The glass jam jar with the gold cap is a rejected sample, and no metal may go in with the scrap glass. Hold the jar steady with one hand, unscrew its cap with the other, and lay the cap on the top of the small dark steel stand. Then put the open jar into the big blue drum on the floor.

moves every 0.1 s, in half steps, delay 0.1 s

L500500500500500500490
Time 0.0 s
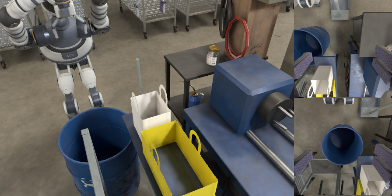C538 R403612520500600500594500535120e343585512 L498605557500600500594500535120e438579553

L507506501499498498500
L518514501498494494500
L536526503495488487500
L554538504492482482500
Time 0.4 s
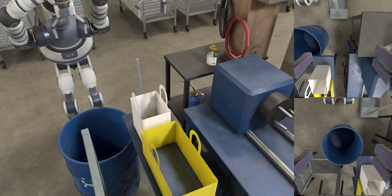C538 R403612520500600500594500535120e343585512 L501608557504600498592497539112e438580552

L570552508489476474500
L581560507486470471500e517538469
L588564509485468469500e525552461
L590566508482468468500e526548468
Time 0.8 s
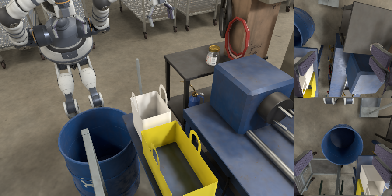C538 R403612520500600500594500535120e343585512 L517620558522597492581486556110e442586547

L591566510480470467500e523540477
L591566510479470470500
L591566510479470470500
L590566508476472469500
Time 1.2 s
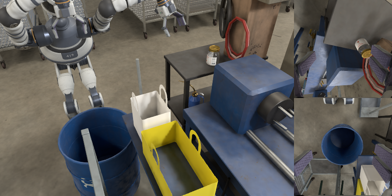C538 R403612520500600500594500535120e343585512 L535633560543589486564481574110e448593544

L588566509474472470500e533538491
L588564509472472470500e541544494
L590564508471474471500e543542499
L588564509469476472500e548544506
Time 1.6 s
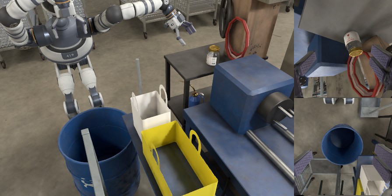C538 R403612520500600500594500535120e343585512 L553647562563575480546485588110e456601544

L582562509470478474500
L575556508472480475500
L560544508476484480500e537528515
L540530507483490485500e527520513
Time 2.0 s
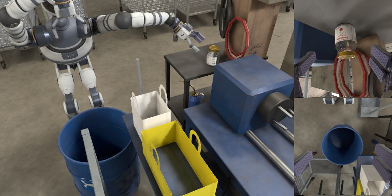C538 R403612520500600500594500535120e343585512 L568658563576560477531497595110e466609546

L523516503490494491500e516512508
hold
hold
hold
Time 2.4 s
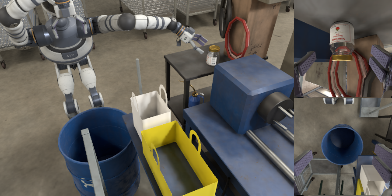C538 R403612520500600500594500535120e343585512 L571660564579556476529500596110e468611548

L507504497
L515510494
L525520492
L534526488
L542530487
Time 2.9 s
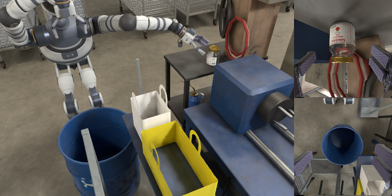C538 R403612520500600500594500535120e343585512 L574662563579556476529500596110e470613548

L546534485
L544532486
L540530486
L530520490
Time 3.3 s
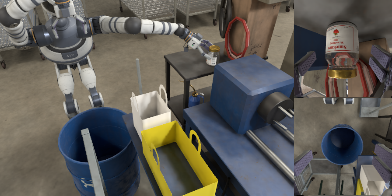C538 R403612520500600500594500535120e343585512 L583669560579557476529500596110e476619553

L521514493
hold
hold
L500500500
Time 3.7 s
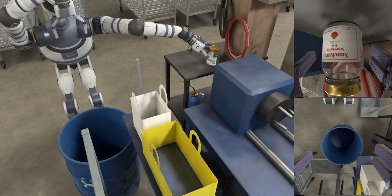C538 R403612520500600500594500535120e343585512 L588672558579556476529500596110e479622556

L500500500500500500460
L500500500500500500460
L500500500500500500460
hold
L500500500500500500460
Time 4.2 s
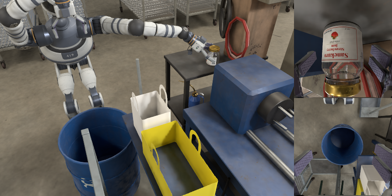C538 R403612520500600500594500535120e343585512 L588672558579556476529500596094e479622556

L500500500500500500473
hold
hold
L500498500
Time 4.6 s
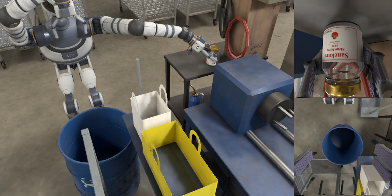C538 R403612520500600500594500535120e343585512 L588672558579556476529500596069e479622556

L497492499
L495484498
L488472498
L487462499
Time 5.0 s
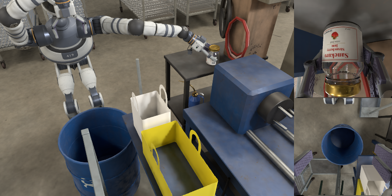C538 R403612520500600500594500535120e343585512 L587670558579556476529500596068e478620555

L484454498
L484456498
L488466498
L493476499
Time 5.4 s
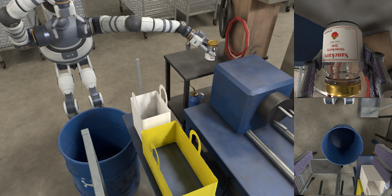C538 R403612520500600500594500535120e343585512 L584663558579556476529500596068e475615553

hold
hold
hold
R505506496502502495480 L488498492497504499500
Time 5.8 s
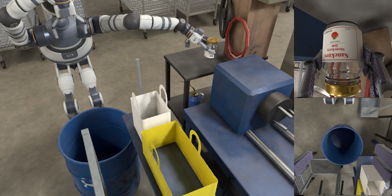C538 R403612520500600500594500535120e343585512 L583660558579556476529500596068e474613553

R513514490502506490500 L472498484494510500500
R524524484506512482500 L449496467488518503500e477488481
R534532477509516475500 L434496456484524504500e470480480
R540540471511520469500 L419496445480530504500
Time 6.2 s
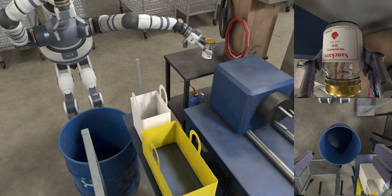C538 R407616518509600502595491530118e341588508 L576660553576555466537506593068e470610550

R543544467514522466500 L407496439478532505500
R545546466517526463500 L402496437476534506500
R545546466520526464500 L401496435478536505500
R543544469522526465500 L401496435478536505500e475478493
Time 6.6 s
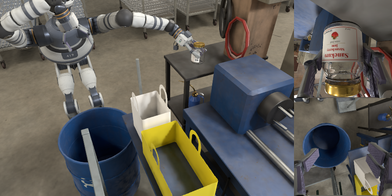C538 R416625511532594509594467512100e334597499 L558659541566549443555520581068e463604547

R545544468524526464500 L400496436476536506500e474484489
R543544467525526466500 L398496436476534506500e477486492
R541544468527526467500 L398496436477534503500
R539542469529526466500 L400494437477534503500
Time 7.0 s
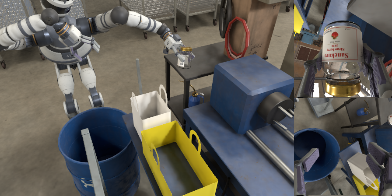C538 R425634505555582516584446488100e328609493 L538658529549540423571533562068e457601545

R538542467529528466500 L398496436477534503500
R538542467530526468500 L400496437478534505500
R537542469532524467500 L399496438480534504500e479502487
R537540469532524467500 L399496440479532502500e476506484
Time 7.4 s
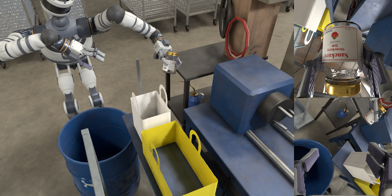C538 R432641499572566520568436465100e325620490 L520657518532529410581541542068e454599544

R534540468532524467500 L399496440479530502500e476508484
R533540469532522467500 L399496440479532502500
R533538469532522467500 L397496441479532502500e484498494
R533538471532520467500 L397498441481530501500e488496498
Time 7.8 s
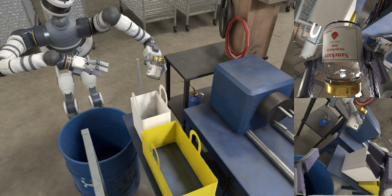C538 R440650492589541519543434438100e322639489 L497656504510514402587546515068e448600540

R532536472532520467500 L398496443481530501500e492492501
R528534473528518469500 L404496447483528501500e494492502
R524532475525516472500 L415496453485524500500e502492506
R518524482519512479500 L438496465489518500500e508492508
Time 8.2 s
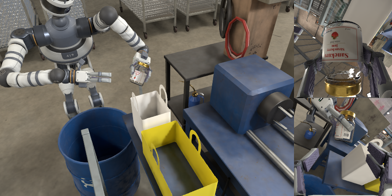C538 R446657487598517514521443421100e324656493 L478656493492502400588547493068e447598541

R512516488514508486500 L458498476494514500500e506498504
R506508493 L478498490496508502500
hold
hold
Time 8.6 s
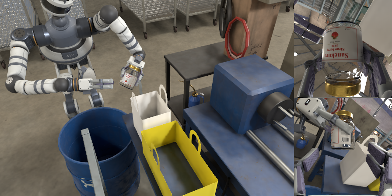C538 R448660485599508510513448416100e326662495 L470655488484497401587547485068e447598541

hold
R507500501
R514502503
R523502503
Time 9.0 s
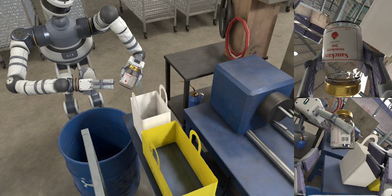C538 R449660485599508510513448416100e326662495 L470655488484497401587547484068e448598541

R532502504
R541502505
R549504508
R551506507
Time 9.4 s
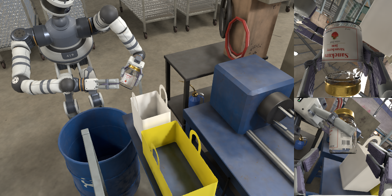C538 R456661486599508511513448416100e333663496 L471655488484497401587547484068e448598541

R550506505
R545504505
R539502505
R528502504
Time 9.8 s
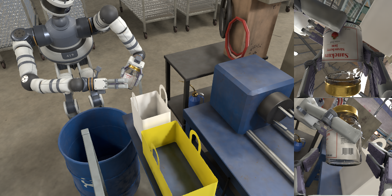C538 R466662487599508511513448416100e343663500 L471655488484497401587547484068e448598541

R518502501
R509500501
hold
R500500500
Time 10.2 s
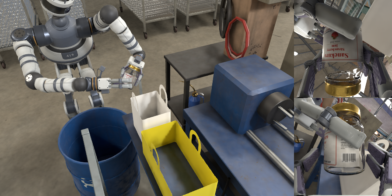C538 R469662488599508510513448416100e348663502 L471655488484497401587547484068e448598541

R500500500500500500460
R500500500500500500460
R500500500502500499460
hold
R500500500500500500469
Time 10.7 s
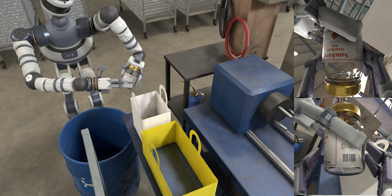C538 R469662488599508510513448416086e348663502 L471655488484497401587547484068e448598541

hold
hold
hold
hold
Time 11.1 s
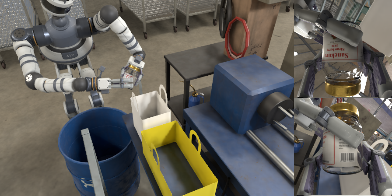C538 R469662487599507510512448415068e348663502 L471656489484497401587547485068e448598541

hold
L499498498499500498531
hold
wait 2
L499500498500500500500
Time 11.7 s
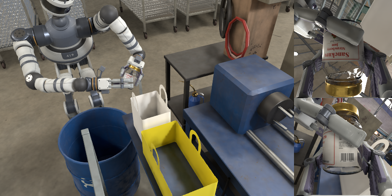C538 R469662488599508510513448416068e348663502 L471655488484497401587547484092e447598541

hold
hold
hold
L501500502502502499500
L502498504508504499500
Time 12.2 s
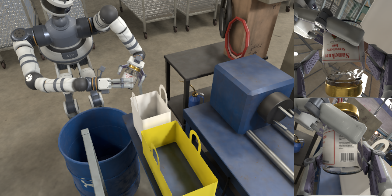C538 R469662488599508510513448416068e348663502 L470655488484497401587547484100e447598541

L505494507516508498500
L506488510522512495500
L510486513530516494500
L511484515538520493500
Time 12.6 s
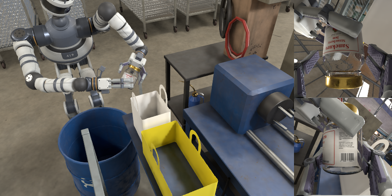C538 R469662487599508510513448416068e348663502 L472653490476513404587547484100e444593543

L514482518540522492500
L514480518542522491500
L515482520542522491500
L512482519538524488500
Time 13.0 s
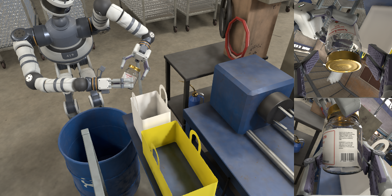C538 R469662488599508510513448416068e348663502 L474650494463541417587547484100e440588545

L511486517531530481500e496504495
L510488513519538473500e501510493
L506492510506546463500e506512493
L503494507494554455500e507510495
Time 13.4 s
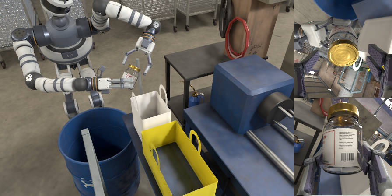C538 R469662487599508510513448416068e348663502 L477647497454561435589533468100e440589544

L502496504487556453500e502508495
L501498502484554457500
L501500502485546463500
L501500502489532474500
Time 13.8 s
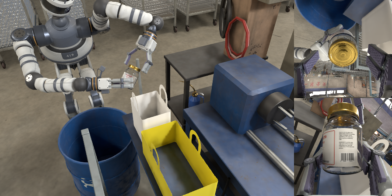C538 R469662487599508510513448416068e348663502 L477647498452570447576503435100e441590544

L500500500494518485500
hold
L500500500499502498500
hold
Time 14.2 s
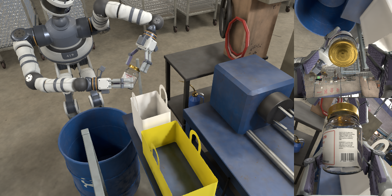C538 R469662487599508510513448416068e348663502 L477647498452572449570496428100e441590543

hold
L500500500500498500460
L498500501500498500460
L498498501500500500460
hold
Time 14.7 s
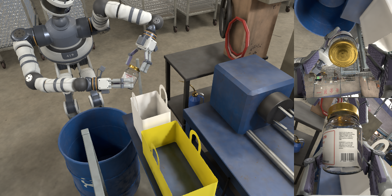C538 R469662487599508510513448416068e348663502 L477647498453572449570496429100e440590543

hold
L500500500500500500460
L500500500500500500482
hold
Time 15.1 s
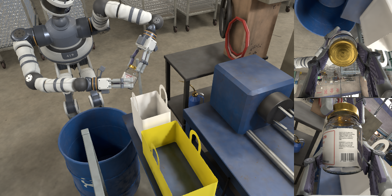C538 R469662488599508510513448416068e348663502 L477646498452572449570496429060e440590544

hold
hold
L500502500501498502500
L500502500512482512500
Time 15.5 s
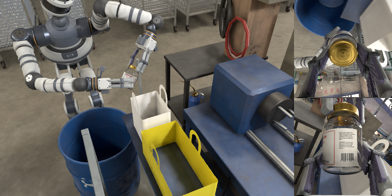C538 R469662488599508511513448416068e348663502 L477646498452572449570496429059e440590544

L500500500523464525500e498506494
L500500500538442540500
L500500500547428552500
L500500500554420558500
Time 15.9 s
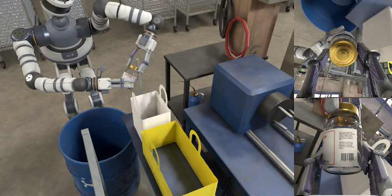C538 R469662488599508512514448416068e348662502 L477646498452572449585523452059e440591543

L500500500554418558500e496506495
L498500501553420556500
L500500500553420556500
L500500500553420556500e497502497
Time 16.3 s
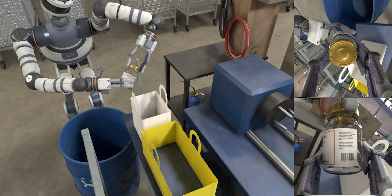C538 R469662488599507511513448416068e348663502 L477646498452571449571566525059e440591543

L500502500553420556500
L500502500553422554500
L500500500553420556500e496504495
L500500500553420556500
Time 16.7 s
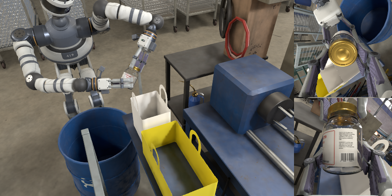C538 R469662488599507511513448415068e348663502 L477646498452571449515564575059e440592542

L498500501553420556500
L498500501553422556500e497504497
L500500500553420556500
L500500500553422556500
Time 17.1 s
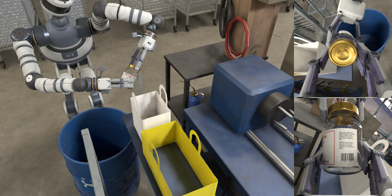C538 R469662488599507511513449415068e348663502 L477646498452571449450526582059e440592542

L500500500553420556500e497502497
L500498500553422556500
L499500498553422556500
L500500500553422556500e497504497
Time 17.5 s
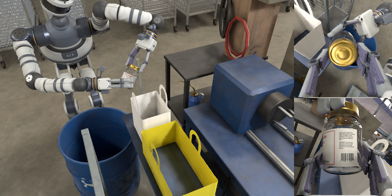C538 R469662487599507510512449415068e348663502 L477646498452571449414473542059e440592542

L498498501553420556500
L500498500553422556500
L500498500554420558500
L500500500552422557500e499504498
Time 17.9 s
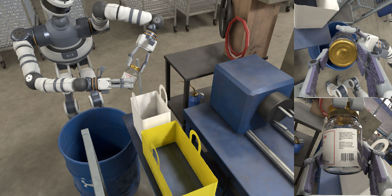C538 R469662487599507510512449415068e348663502 L477646498453572449427435478059e440593542

L500500500552422557500
L500500500543436547500
L500498500533452534500
L501498502519472520500
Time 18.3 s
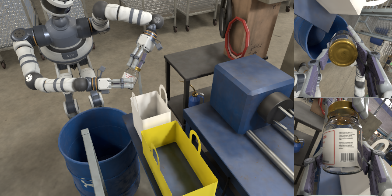C538 R469662487599508510513448415068e348663502 L477646499452571449467431435059e440593541

L503496503
L504494505
L504492505
hold
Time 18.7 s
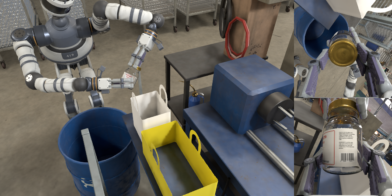C538 R469662488599508510513448416068e348663502 L478645499452571449477434429059e440592542

hold
hold
L506494504e501504497
L514488512502500499500
L527490523505500496500
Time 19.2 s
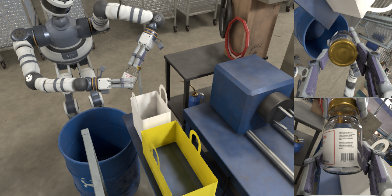C538 R469662487599508510513448416068e348663502 L478644500452571449477434429059e440592542

R500500500 L543494536506500493500
L561506548511500489500
L576520557515500485500e545516509
L584532562520500481500e548524506
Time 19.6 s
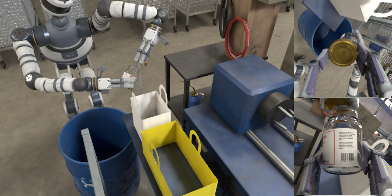C538 R469662487599508510513448416068e348663502 L489644508456577453473439425059e449593545

L589536563521500478500e549526508
L590538565523500477500e550528510
L590540565521500478500e548530512
L590540565521500478500e549532514
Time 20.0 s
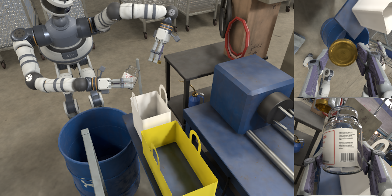C538 R469662487599508510513448416068e348663502 L507651521468588466466456417059e459599547

L591542564521500478500
L592542566523500477500
L592542566523500477500
L590540565520500476500
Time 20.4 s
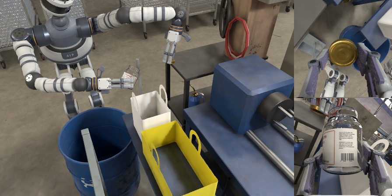C538 R469662487599508510513448416068e348663502 L525659534480596481460474412059e470606552

L589542563520500476500
L582544557519500479500
L573548550518500482500
L554550536513500484500e527546513
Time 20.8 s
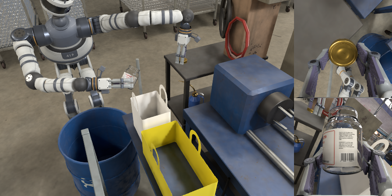C538 R469662487599508510513448416068e348663502 L542668547494600495458493410059e479614558

L536552524508500488500
L519548509
L508536503
L500524500
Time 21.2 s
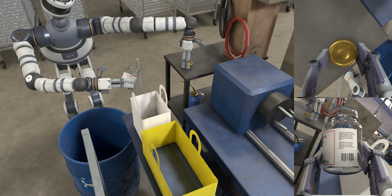C538 R469662487599508510513448416068e348663501 L548677551500600500458500409059e481620559

L499512498500500500527
L500506500
hold
hold
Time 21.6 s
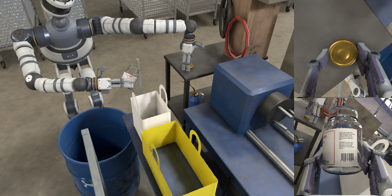C538 R469662487599508510513448416068e348663501 L548680551500600500458500409059e481622559

hold
hold
hold
hold
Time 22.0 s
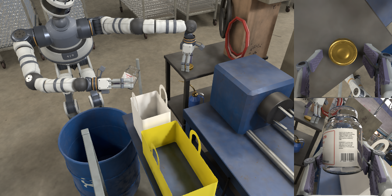C538 R469662487599508510513448416068e348663501 L548680551500600500458500409086e481622559

L499488498
L497474497
L485458491497504503500
L473448481493508505500
L454446467487512510500
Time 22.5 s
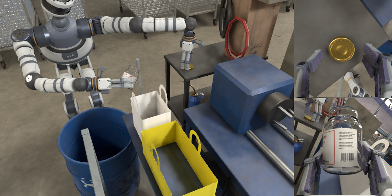C538 R469662487599508510513448416068e348663501 L547676550499600499457499410086e481619559

L435448453484516513500
L422452443481520517500e459458469
L413454437477522518500e455460469
L410456435475522519500e455460475
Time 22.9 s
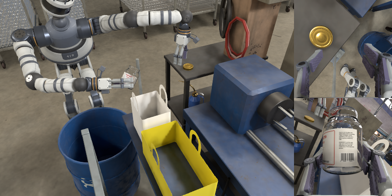C538 R469662487599508510513448416068e348663502 L533664540490599487447484417086e471607552

L408456434475522519500e457462479
L408454434473522518500e454462482
L410456435472522516500
L409458436472522516500
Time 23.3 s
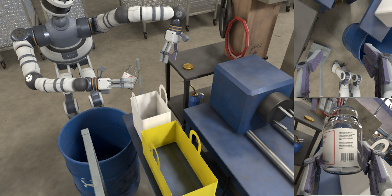C538 R469662487599508510513448416068e348663502 L515655527476593472438463431086e460599548

L409458436471522514500
L409458436469522515500e453470491
L410458435469520513500e456474492
L416460439470518512500e456478494
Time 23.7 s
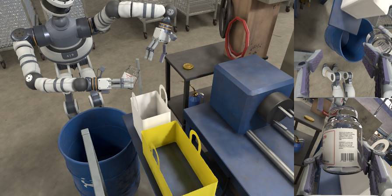C538 R469662487599508510513448416068e348663502 L499647516464585460433447448086e453594546

L427466448474516511500
L445474462480512508500
L463482474485508506500
L481490486
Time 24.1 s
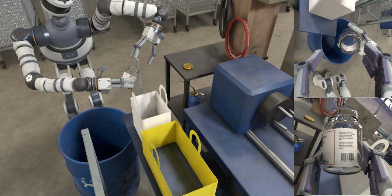C538 R469662487599508510513448416068e348663502 L483640505454573450432434467086e444589546

L493496494
hold
hold
hold
L497506497
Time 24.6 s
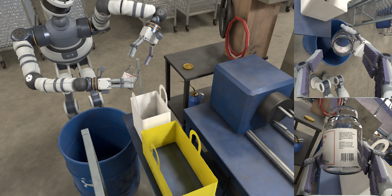C538 R469662487599508510513448416068e348663502 L482639503452571449433433469086e444589546

L493510494
L488518488
L484524483
L481528480
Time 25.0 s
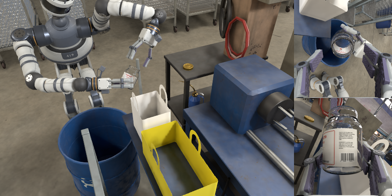C538 R469662487599508510513448416068e348663502 L480642501452571449433433469086e442590544

L482526482
L486520486
L490514491
L496506495
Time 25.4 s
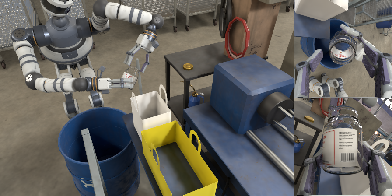C538 R469662487599508510513448416068e348663502 L477647498452571449433433469086e440592542

L499502498
hold
L500500500500500500460
L500500500500500500460
L500500500500500500460
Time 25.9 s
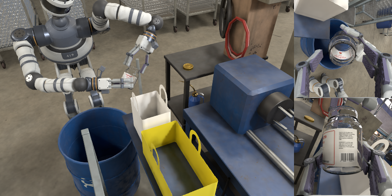C538 R469662487599508510513448416068e348663502 L477647498452571449433433469086e440592542

hold
L500500500500500500468
hold
hold
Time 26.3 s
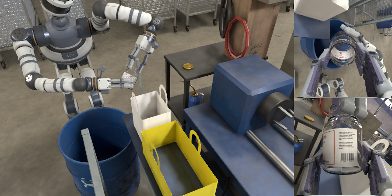C538 R469662487599508510513448416068e348663502 L477647498452572449433433469053e440592542

hold
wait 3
R500500500500500500531
hold
hold
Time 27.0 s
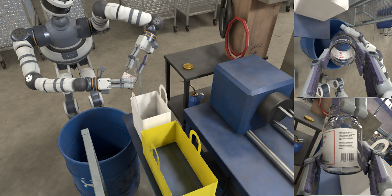C538 R469662487599508510513448416068e348663502 L477647498452572449433433469053e440592542

hold
R500500500 L501498502
hold
R496500500
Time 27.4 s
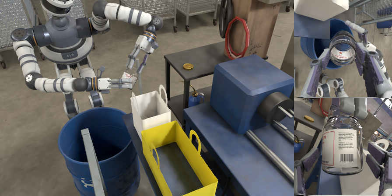C538 R469662487599508510513448416100e348663502 L477647498452572449433433469053e440592542

R489500500
R480498498 L500498500
R469496498
R454494498 L502494504e499502498
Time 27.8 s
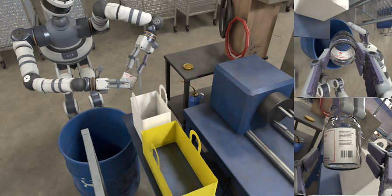C538 R466662487599508510513448416100e346663501 L477647498452572449433433469053e440592542

R441490499 L503488507
R426484500e421484472 L503484507
R416478502 L501480508
R409474505 L496482506
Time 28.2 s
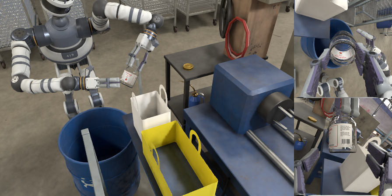C538 R453659487599508510512448415100e333661496 L477645499452572449433433469053e440592542

R404470509 L493488503
R401468511 L491494499
R401468511
R401466511
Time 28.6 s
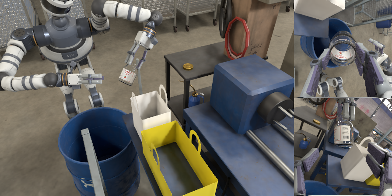C538 R431653488599508509512448415100e307654493 L476643499452572449433433469053e438590543

R401466511
R407468511
R415472509
R432476509
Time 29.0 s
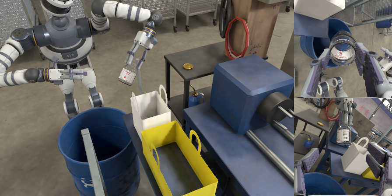C538 R412646490599508509512448416100e289652498 L476643499452572449433433469053e438590543

R453484507
R473490503
hold
hold
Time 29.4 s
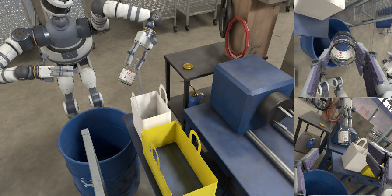C538 R405644491599508510513448416100e283652501 L476643499452572449433433469053e438590543

hold
hold
hold
L496504500499504498500
L487516499499512498500
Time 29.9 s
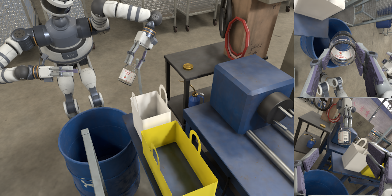C538 R405644491599508510513448416100e284652501 L476643499452572449432433469053e438590543

L472532501498524496500e498506494
L455550501498538494500e495508493
L438564506498554490500e492508492
L425576512496570486500e490510491
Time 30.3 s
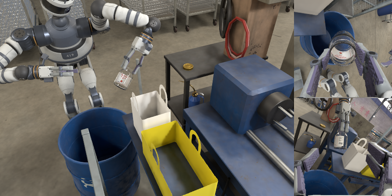C538 R405644491599508510513448416100e284652501 L467653500444574462424437489053e437592541

L414582518491584484500e488506492
L408584523487598484500e487504495
L408580528483608485500e488502496
L414574527479616487500e492502497
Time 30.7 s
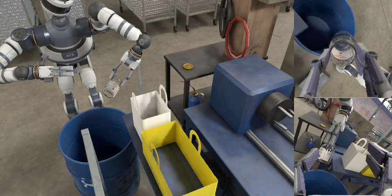C538 R405644491599508510513448416100e284652501 L451668503439579491425446538053e435593540

L425564523477620492500e501504497
L432558513472626496500e507508497
L439550499471622503500e516518491
L444542486472620512500e520532485
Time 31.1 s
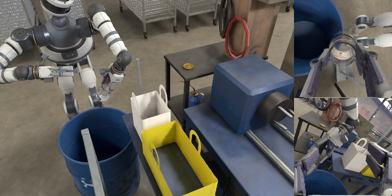C538 R405644491599508510513448416100e284652501 L435682507453584527481460590053e434594539

L451536471475618517500e524550479
L459530459478606520500e522566474
L466522454482588520500e514574470
L476514458488566518500e506572474
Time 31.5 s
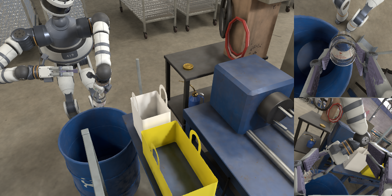C538 R405644491599508510513448416100e284652501 L425689499474586545563479575053e437608533

L484508466493548514500e498564479
L488506472496536510500e489556483
Re500498500 L492502480497524508500e488544488
Re500500500 L494502485498516505500e490534491
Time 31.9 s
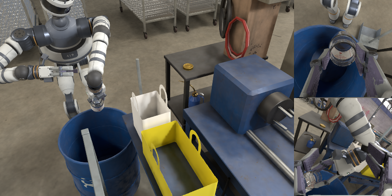C538 R405644491599508510513448416100e284652501 L422690493481586548582488555053e436620530

L496502491499510503500e492526492
L498500494501506502500
hold
hold
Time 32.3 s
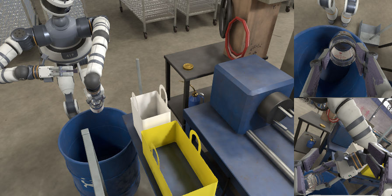C538 R405644491599508510513448416100e284652501 L422691492482586548585489551053e435623529

hold
R498502501 L500502500
R500510500e497506499 L500508500e499504498
R500520500e499520498 L498520501e498512496
R500530500e501536497 L498530501e498520496
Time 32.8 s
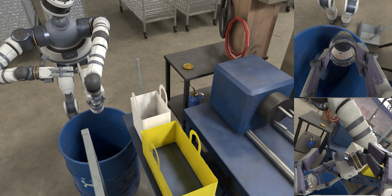C538 R405646491599508510513448416100e284654501 L422693492482586548585489551053e435625529

R500540500e501546497 L500540500e500528496
R500550500e501552497 L500548500503500501500e501534493
R500558500502500499500e501558497 L500556500e501540493
R500558500e499558498 L500556500e501538493
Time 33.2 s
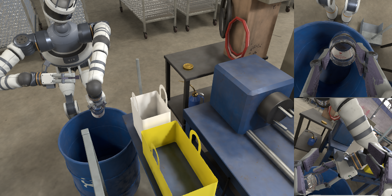C538 R405656491599508510513448415100e283664500 L422703492481585549585489551053e435632527

R502552499e500552496 L500550500e503534492
R501546497e500548494 L500544500e504530494
R499546498e500546494 L500544500e506530493
R500546500501500502500e500546494 L502546499e506532493
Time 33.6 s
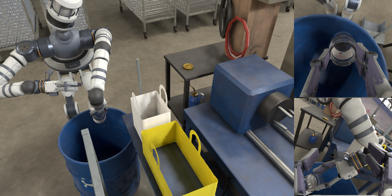C538 R405667490599507510513449415100e283675499 L422713492482585549585489551053e435638526

R501540502e499542492 L500540500e504528494
R500540500e499542492 L500540500e503526492
R499542498e498542490 L500540500e503528492
R500544500e498544490 L500542500e505530491
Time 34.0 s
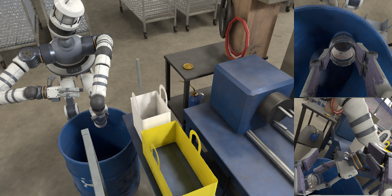C538 R405675490599508510513449415100e283683498 L422722492481585549585489551053e436644524

R500546500e498546490 L500544500e505532491
R500542500e498542490 L499540498e505530491
R500540500e500540489 L502540499e503530492
R500542500e498540490 L500540500e503528492
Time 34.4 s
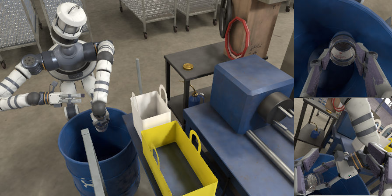C538 R405684490599508510513449415100e283692496 L422731492481585549585489551053e437650523

R500540500e498540490 L500540500e504528494
R500538500e497536488 L499536498e504526494
R501536502499500498500e499536487 L500536500e504526494
R501538502e497536488 L500536500e502526495
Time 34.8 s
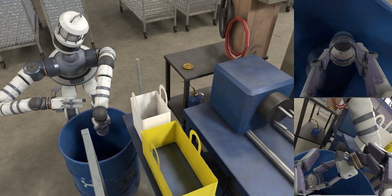C538 R405691490599508510513449415100e282698494 L422738492482585549585489551053e438655522

R501540502e498536490 L500538500500500500500e502526495
R499536503498500501500e498532490 L500534500e500524496
R499528503e498528490 L500528500e499520498
R501518502e499518492 L500518500e497514499
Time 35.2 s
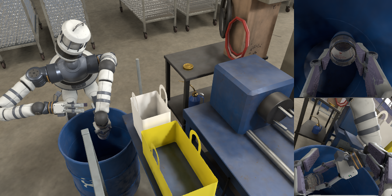C538 R405700491599508510513448415100e282706491 L422746492481585549585489551053e438661520

R501510502e498506494 Le496506500
Re499500498
L500500500500500500500
L500500500
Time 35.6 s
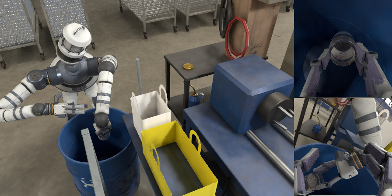C538 R405701491599508510513448415100e282707491 L422747492482585549585489551053e437662520

hold
hold
L501512497496504500500
L504528494491508499500
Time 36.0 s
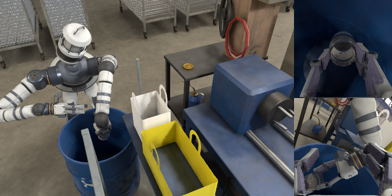C538 R405701491599508510513448415100e282707491 L422748492482586548585490551053e437662520

L504552488485514500500
L506572482478520500500
L507588480474526500500
L510598476470530500500
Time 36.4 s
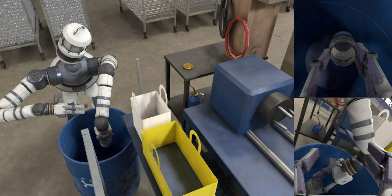C538 R405701491599508510513448415100e282707491 L423759489487591539591495542053e437664519

L510604476467530499500
L512604476467530499500
L512604476468530496500
L509606475470530495500
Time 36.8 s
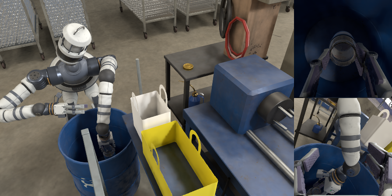C538 R405701491599508510513448415100e282707491 L425781484494598521598501522053e436672517

L508600477472526496500
L507596480477522497500
L507586486483516496500
L503576492488510496500
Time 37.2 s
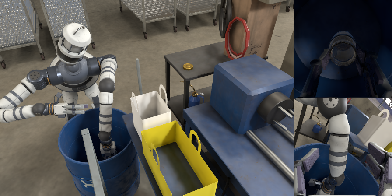C538 R405701491599508510513448415100e282707491 L427803480499600503600501503053e434689514

L502562495
L501552497497502499500
L500538500
L500524500
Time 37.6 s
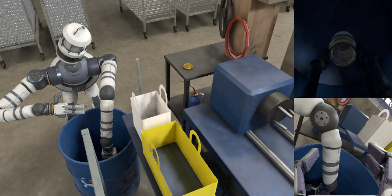C538 R405701491599508510513448415100e282707491 L427815479500600501600500501053e433700514

L502514499
L500508500
hold
L500504500
hold
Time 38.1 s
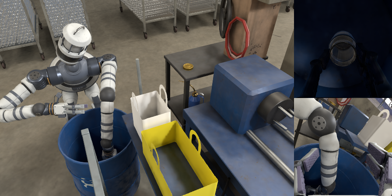C538 R405701491599508510513448415100e282707491 L427816479500600500600500501053e433701514

hold
L500504500500500500533
hold
hold
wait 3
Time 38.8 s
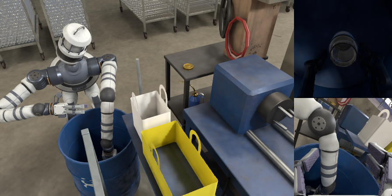C538 R405701491599508510513448415100e282707491 L427817479500600500600500501087e433702515

L500496500
L500486500
L498468501
L497450497501500502500
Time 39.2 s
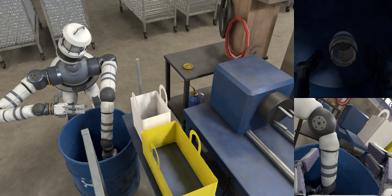C538 R405701491599508510513448415100e282707491 L427816479500600500600500501086e433701514

L493432494504500505500
L491414493510500509500
L487402490514500512500
L484396487514500514500e536442509
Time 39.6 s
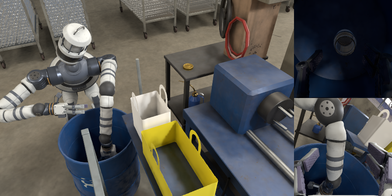C538 R405701491599508510513448415100e282707491 L426803478497600503600503501086e435689514

L481396486515500515500e536448513
L481394486516500517500e527454513
L482394488516500517500e518458512
L482394488515500515500e515464511
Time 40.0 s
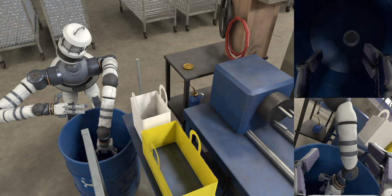C538 R405701491599508510513448415100e282707491 L422779475486598513599514502086e441675517

L482392488515500515500
L482392488515500515500
L481392491513500516500
L479392491513500516500
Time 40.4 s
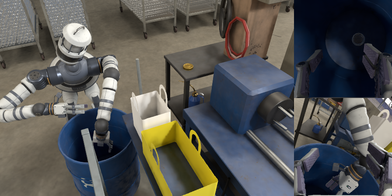C538 R405701491599508510513448415100e282707491 L418757473476595522597523504086e443668519

L481394491512498514500
L481394491512498514500
L482398492512498514500
L484408494512498512500
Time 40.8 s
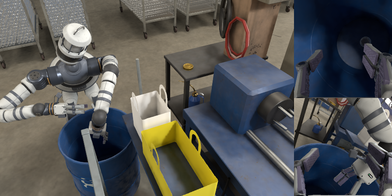C538 R405701491599508510513448415100e282707491 L414735471467590528594532507086e441665520

L487428495509500511500
L490450498506500508500
L493470499
hold
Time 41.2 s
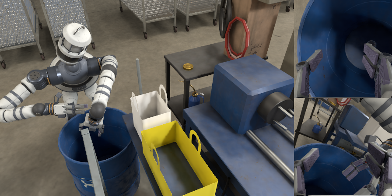C538 R405701491599508510513448415100e282707491 L412722470461586532592538510086e439666519

hold
L500500500
hold
hold
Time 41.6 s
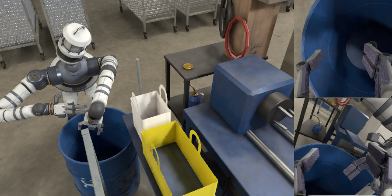C538 R405701491599508510513448415100e282707491 L412721470461586533592538510086e439667519

hold
hold
hold
hold
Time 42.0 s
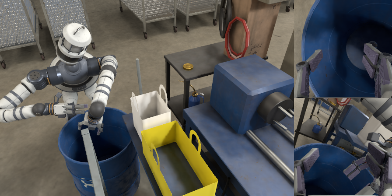C538 R405701491599508510513448415100e282707491 L412721470461586533592538510086e439667519

hold
hold
hold
hold
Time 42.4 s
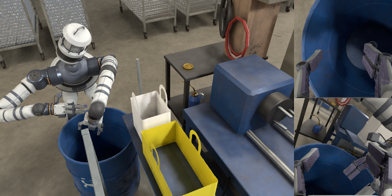C538 R405701491599508510513448415100e282707491 L412721470461586533592538510086e439667519

done
